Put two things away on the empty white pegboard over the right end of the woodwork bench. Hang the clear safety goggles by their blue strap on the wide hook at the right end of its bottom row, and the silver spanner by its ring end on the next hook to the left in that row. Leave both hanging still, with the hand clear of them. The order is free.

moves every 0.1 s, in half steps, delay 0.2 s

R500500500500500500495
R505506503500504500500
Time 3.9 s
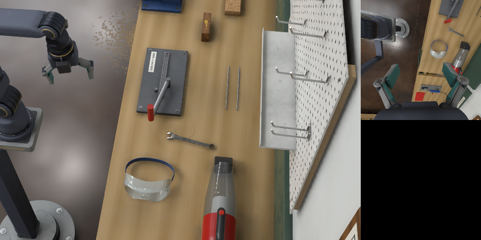C557 R431820494505600507599494513096e362790512

R513514506500510498482
R526528510500518498500
R537544514501528496464
R548558518501536494500
R557566523501544494461
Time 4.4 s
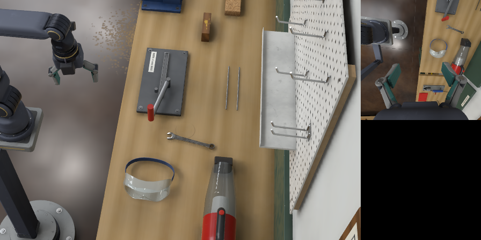C557 R437827496508600506600492499086e363790512

R563570524501548494500
R563574524501550492470
R563574526503550491500
R563574526505548491486
R565574525505548491500
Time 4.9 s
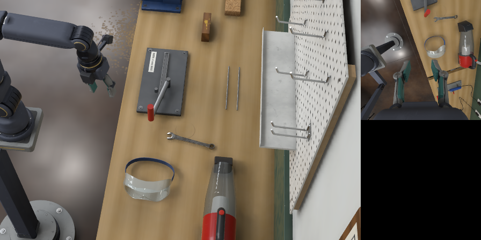C557 R453846502515599502589487456041e371789511

R565574525504548489500
R563572526504548489500
R563572526506548489500
R565574525506548489500
R565574525508548488500
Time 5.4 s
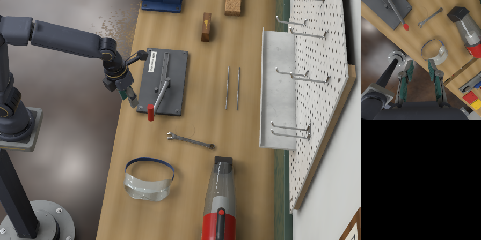C557 R471867509523597498559484421036e386791509

R557564523508542488500
R546552518506534489500e548516522
R539544516507528491500e539516550
R541546515507528491500e540522570
R550558520507536491500e552536589
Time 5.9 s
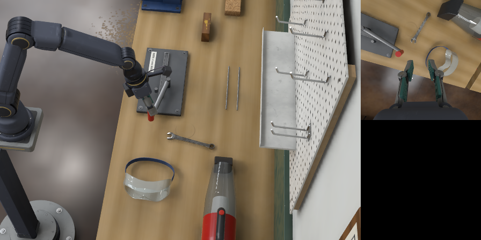C557 R485884515529596495525487404036e402795514

R558570520508542488500e562552599
R562578516508540486500e564564590
R558582508508536488500e563570570
R553584503507530491500e561570550
R546584498507524491500e557568535
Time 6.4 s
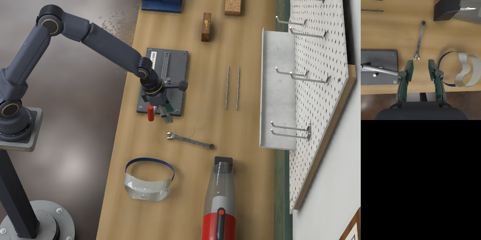C557 R500903519535593490489494401036e419810537

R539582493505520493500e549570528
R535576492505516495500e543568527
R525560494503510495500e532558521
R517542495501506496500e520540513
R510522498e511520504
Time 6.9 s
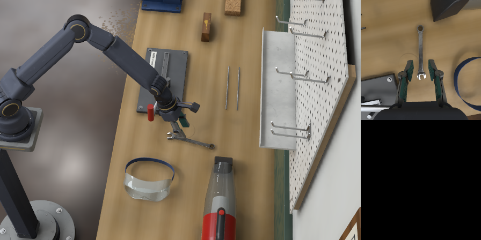C557 R511924518538592488471499404036e431829545

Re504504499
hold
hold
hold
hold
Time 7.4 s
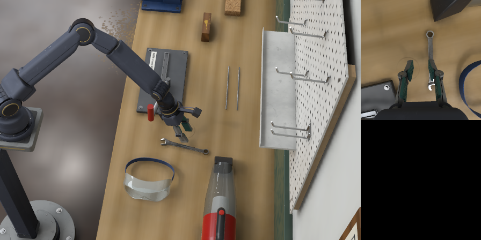C557 R512927518539591488470500404036e433831546

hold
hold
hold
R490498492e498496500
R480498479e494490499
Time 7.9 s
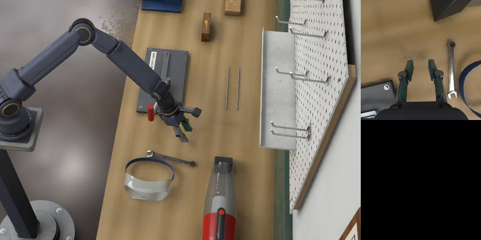C557 R512927518539591488470500404036e433831546

R470498467e493478485
R460498458500498500500e494466466
R456496455e493460457
R456498455500498500500e494462452
R465498463
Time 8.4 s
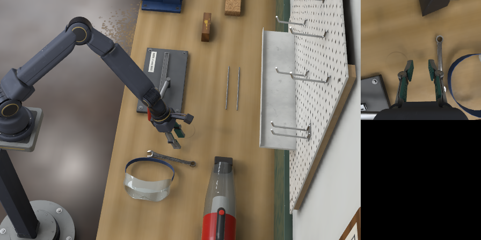C557 R503926508539591488471500404036e431824539

R478498475
R488500488
R495500495500500502500
hold
hold
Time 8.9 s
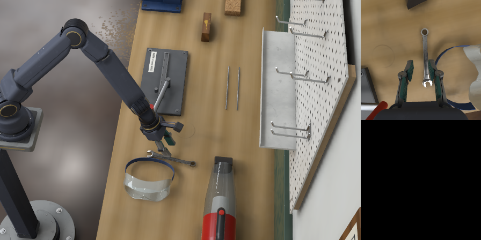C557 R497925502539591488472500404036e430819533

R503504491499498496488
R505508481499498492500
R507510481499498492500
R508514486
R509518492500500498500
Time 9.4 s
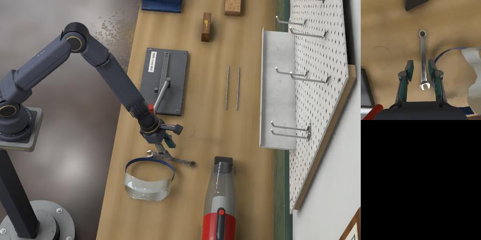C557 R498927500543590488473500404030e431818525

R510520496
R510520498
R508516499
R504510497
R502504500
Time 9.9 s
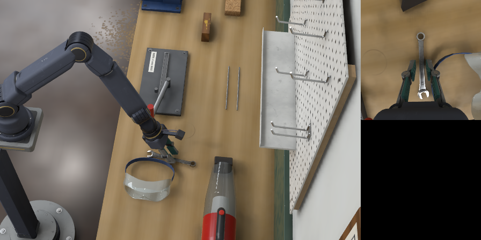C557 R501932498544589488473500404024e435821521

hold
R500498500500500500476
hold
R500500500
hold
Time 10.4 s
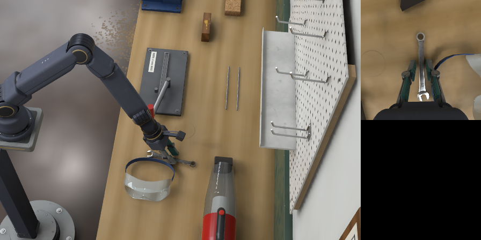C557 R501932498544589488474500404024e435821520

hold
hold
hold
hold
hold
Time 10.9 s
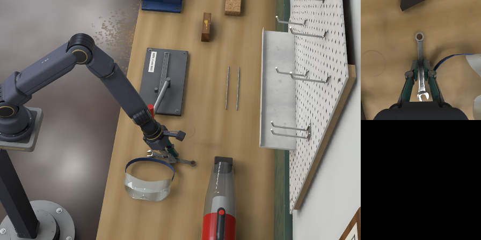C557 R501932498544589488473500404013e435821520

hold
R502482500
R506458499
R510430500500500498500
R516406499499500496500
R524392496498498490500
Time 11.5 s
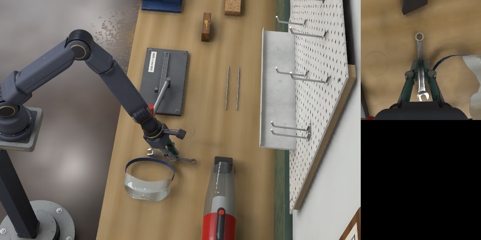C557 R502926498544589488474500404013e431818527

R530388495495496485500
R535388494496496478500
R539388493496496476500
R539388491496494476500
R539386493496494474500
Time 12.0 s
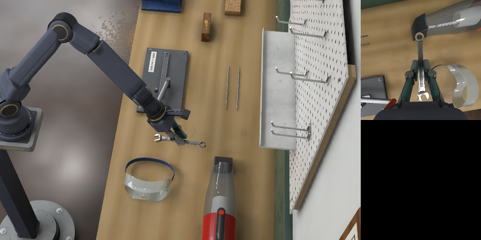C557 R509896497556582488476501403013e420808531

R539386493496496474500
R539386493496496474500
R539388493496494474500
R539386493496494474500
R539386493496496474500
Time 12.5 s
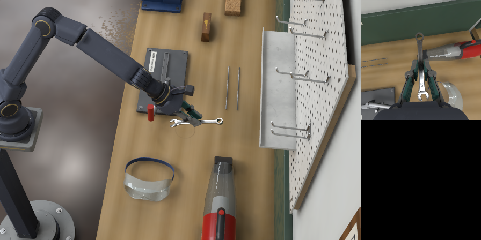C557 R520865495574566488482502402013e412802527

R539386493496496474500
R539386491496496474500
R537386492496496474500
R537386494496496474500
R537386494496496474500
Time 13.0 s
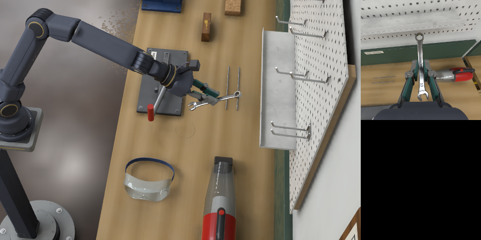C557 R531833493588547489486502401013e411801524

R537392494494498475500
R534402496496498476500
R524426498497498482500
R516448497498498486500
R508474499499498492500
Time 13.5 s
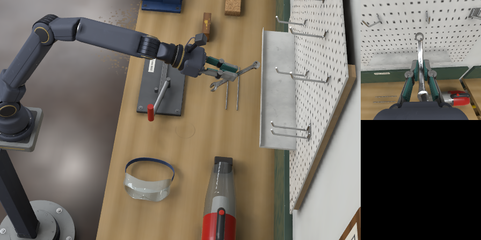C557 R541805491596527490489500401013e417804520

R502492500
hold
hold
hold
Re497496492
Re495494483
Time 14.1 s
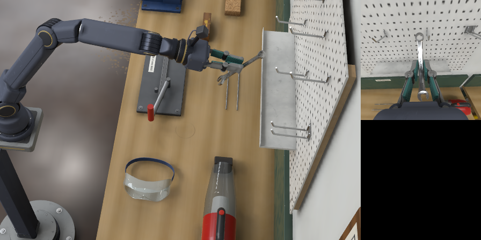C557 R542800491597522491490500400013e418804519

Re495494481
R504500497
R512498486500500502500
R520496476501500504500
R525494469
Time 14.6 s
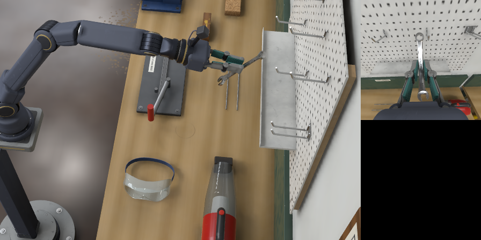C557 R543800490597523491490500400013e419804516

R527498469500500502500
R525508478
R518514489
R515516495499500496500
R514518498499500494500
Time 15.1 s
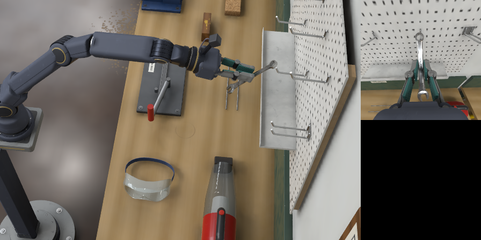C557 R550801483596525491491500400013e428812510

R514522500500500488500
R516522497499500484500
R516524497497500482500e490490475
R516524499499500482500e491494461
R517516503504500485500e496500456
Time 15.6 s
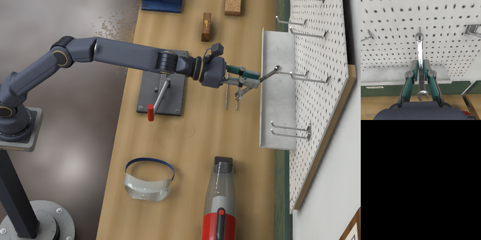C557 R554807482599513491490500400013e427811507

R517514505504500487500e503510449
R519510507508500486500e508520438
R526508508516500485500e517534434
R528502509519500482500e525544447
R529498513523500482500e532548464
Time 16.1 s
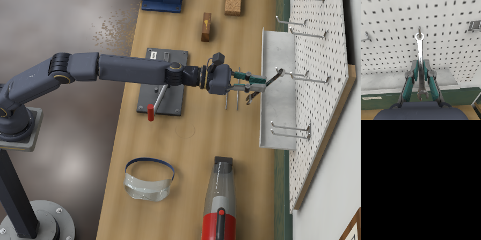C557 R559811483599501490490508401013e428815493

R532498511521500482500
R535504504509502480500
R532510499496502478500
R519510491486502478500
R507510491480502479500
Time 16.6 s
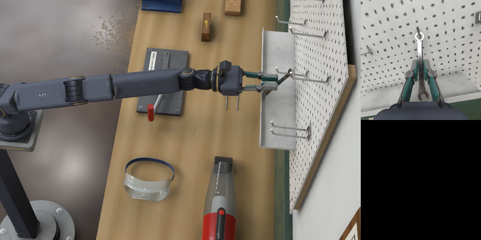C557 R568812485598484487491521403013e438830487

R503508491478502477500
R503506491478502477500
R502506489478502479500
R503504493481502483500
hold
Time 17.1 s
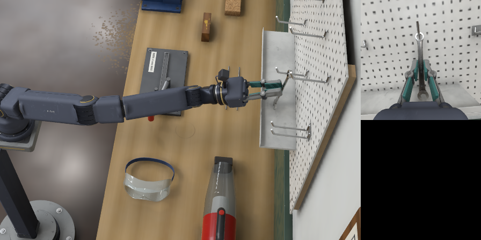C557 R569814481592463490491504401013e443844481

R500502502495500497500
hold
R500500500
R500498500500500500521
hold
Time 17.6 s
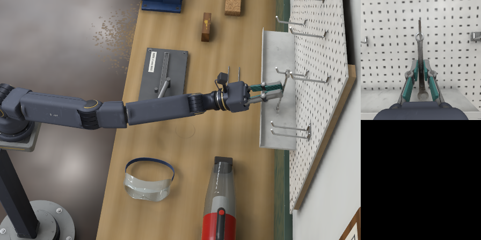C557 R569815481591458492491500400013e444847481

hold
hold
hold
hold
hold
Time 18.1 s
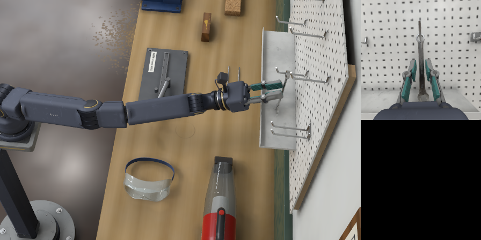C557 R569814481591458492491500400030e444847481

hold
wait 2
R480500503
R458500505500500500504
R433506501501500504500
R417514502502500510517
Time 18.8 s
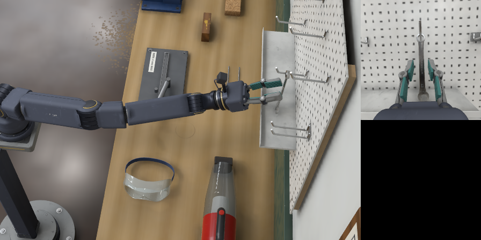C557 R566814482590458491490500400034e440843475

R408534496502500522500
R409560487504500536530
R409576481506500546500e401410480
R411584477507500552531e403410504
R410588475507500554500e408416522
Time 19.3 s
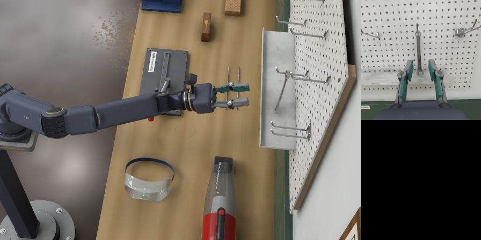C557 R543824480597478491490500400044e415822461

R411588477505500554517e419416548
R411588479505502554500e432416575
R408586475507502554500e443430581
R406584474507502554500
R406586476507502554500
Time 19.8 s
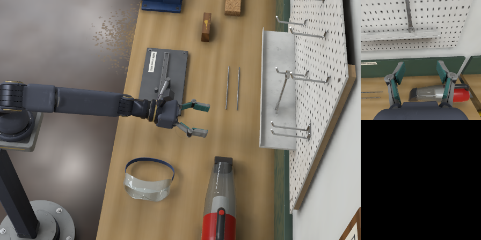C557 R519848474596526490490501401074e394801474

R407586477507502554500
R407584479505502554500
R405582478505502554500
R403582476507502554500
R411588479507502552500
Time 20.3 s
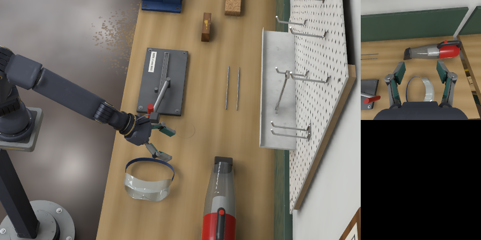C557 R493871468573568492488501401074e390794490

R426592480505502550500
R451596484504502546500
R480596489503502538500
R499582494502500526500
R508558497501500516500e556528494
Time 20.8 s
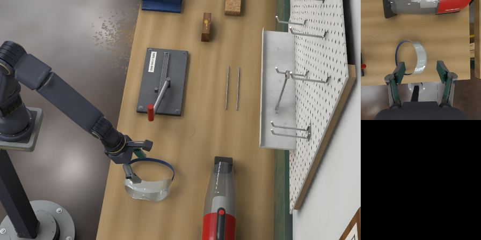C557 R475896463536593496486501401074e402798488

R506532497499500508500
hold
hold
hold
hold
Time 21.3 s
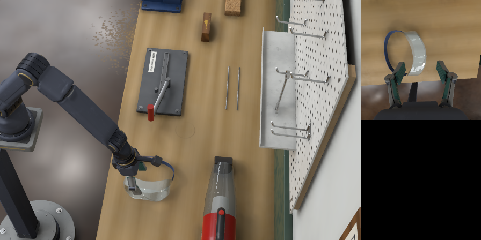C557 R476907462526597496486500401074e410803487

R507516503500502500500
R511532504500504500496e530516507
R513542502500504500500e538522510
R514546500500504500492e539526503
R512544498
R510534498
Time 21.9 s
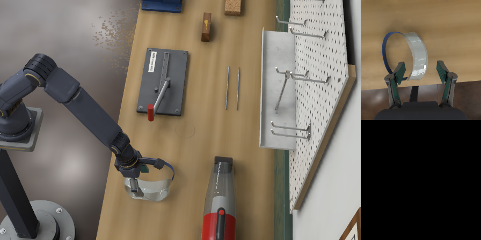C557 R478914462525597496483500401073e417807488

R506518499
hold
hold
R498500500500500500460
R500500500500500500460
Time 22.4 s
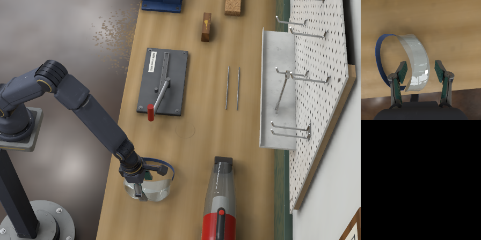C557 R480920462526597496483500402066e420810487

R500500500500500500460
hold
hold
R500500500500500500460
R500500500500500500460
R500500500500500500460
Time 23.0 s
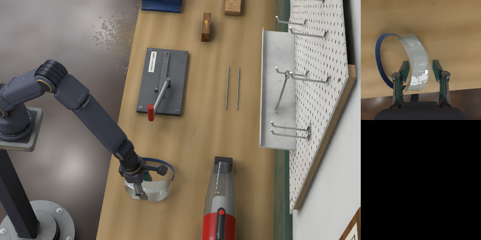C557 R480920462526597496483500402047e420810487

R500500500500500500490
R500500500500500500490
R500500500500500500490
hold
hold
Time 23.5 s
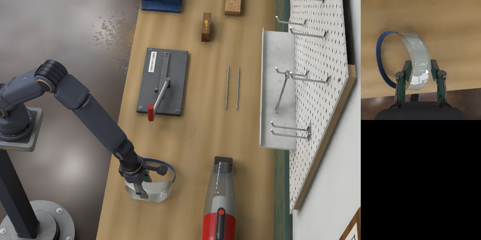C557 R480920462526597495483500402045e420810487

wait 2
R502480500
R506458499
R514428498501504496500
R524406496503510491500
R535408490505520481500
R544422484505530471500
R548430482506534466500e478484516
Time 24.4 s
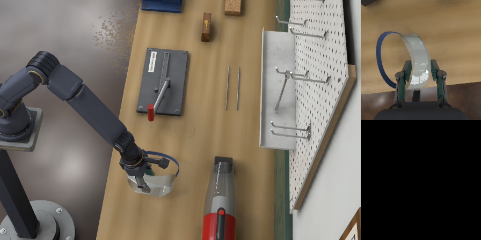C557 R484903461530595495477502403045e413803491

R548434482508536464500e485488521
R549434479508536462500e489490520
R549434479510534462500e491492516
R550434481512532461500e489494508
R548434482514532461500
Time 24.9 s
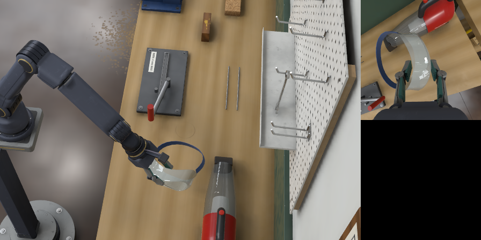C557 R497884456557581487450521416045e409799496

R548434482514530461500
R546436482516526463500
R536450486513518469500
R525466490508512478500
R519472493507508483500
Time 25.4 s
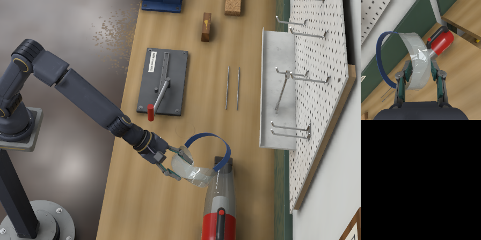C557 R510867451577560478442551436045e405799492

R519478495507508485500
R519478495507508485500e478516431
R525464492512510478500e474528409
R534446486517512469500e477540404
R544434484520514462500
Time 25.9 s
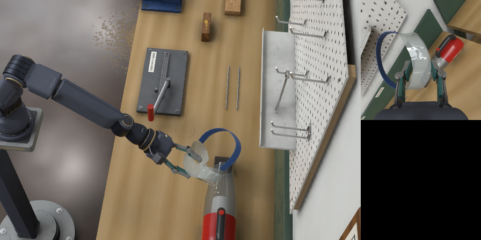C557 R515860449584549474446564446045e400803476

R548430486523514457500
R548430486525512455500
R548430484524510453500
R548430486524508453500e529590434
R548432486524506453500e540606438
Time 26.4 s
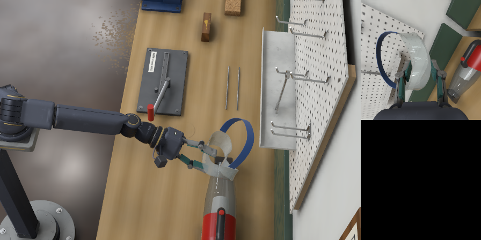C557 R527842444593522470469590469045e401818456

R546438486523504455500e549610455
R541444489520502460500e554604472
R533456490517502469500e551588489
R524472496512502478500e538562499
R514484502506500487500e525536504
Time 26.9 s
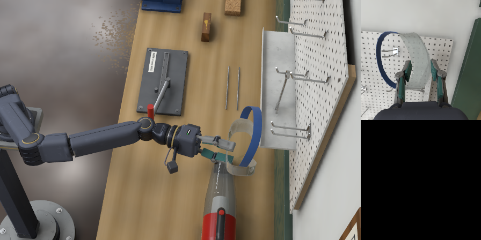C557 R538825439594492466506599491045e413844446

R509494507501500494500e513516502
hold
hold
R501500504500498500500
R500500502
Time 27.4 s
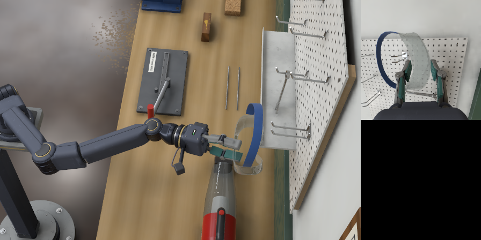C557 R541822438592485464514599495045e417848446

hold
R508500501
R526500500e529516515
R546502498498500498500e550530530
R560502496e562532544
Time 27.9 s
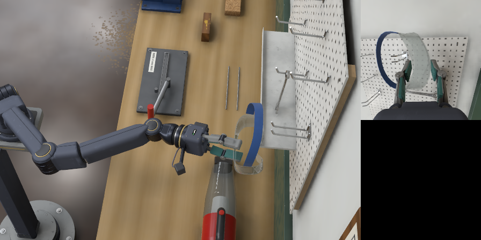C557 R542822439592485465514599495045e419849448

R562508495e564532552
R550522497e550532544
R534530498e534534531
R518530499e521536517
R508524499e509530507
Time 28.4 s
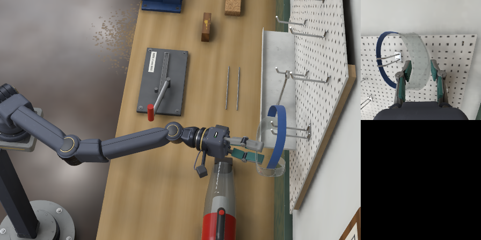C557 R557825437592485465514599494045e434858459

hold
R502502500500498500500
hold
hold
R500500500500500500531
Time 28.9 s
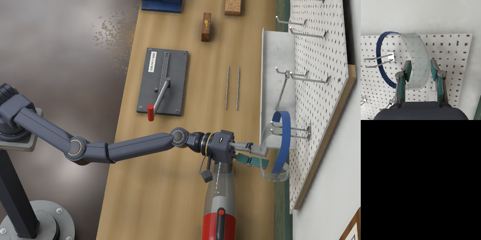C557 R559829437593484466515599494045e435861460

hold
hold
hold
hold
hold
hold
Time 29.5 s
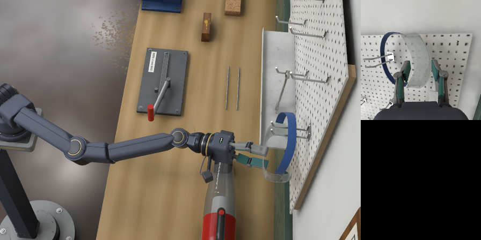C557 R559829437593484466515599494058e435861460

hold
hold
hold
R492500501
R475500506
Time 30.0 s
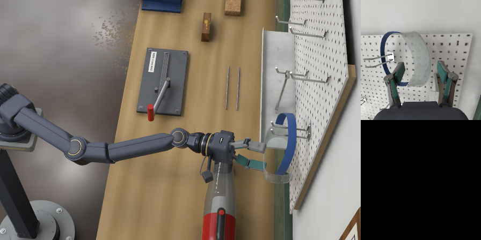C557 R559829437593484466515599494076e435861460

R453500510500500500503
R430500516
R414500519500500500504
R410500522e443544451
R420500520e458552467
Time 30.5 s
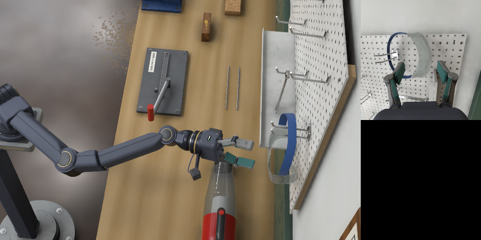C557 R546829440592484465515599495076e423867447

R440498514e470540481
R463498508e484526491
R484498503
hold
hold
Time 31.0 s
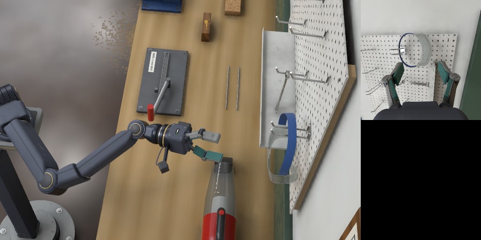C557 R529829444593485466515599495080e416876442

R500500500
hold
hold
hold
hold
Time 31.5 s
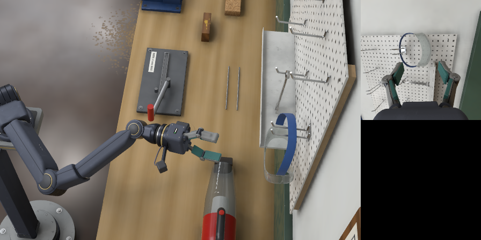C557 R529829444593484465515599494080e416876442

hold
hold
hold
hold
hold
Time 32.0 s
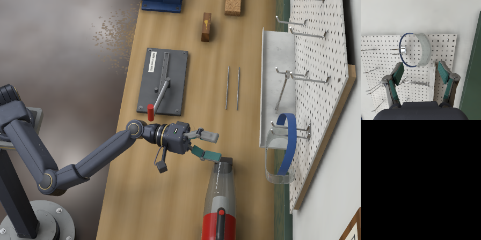C557 R529829444593484465515599494080e416876442

hold
hold
hold
hold
hold
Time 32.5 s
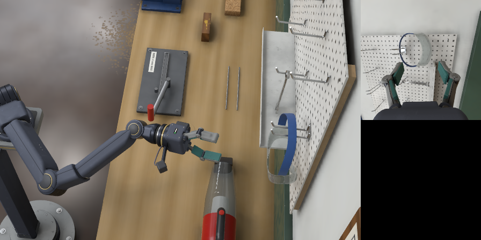C557 R529829444593484465515599494080e416876442

hold
hold
hold
hold
hold
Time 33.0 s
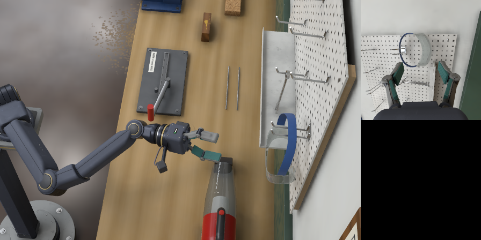C557 R529829444593484465515599494080e416876442

hold
hold
hold
hold
hold
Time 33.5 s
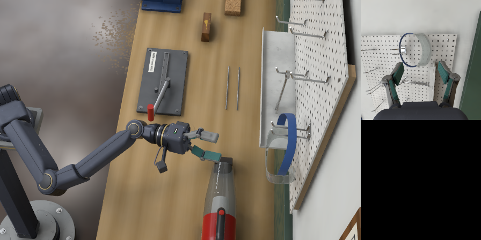C557 R529829444593484465515599494080e416876442

done
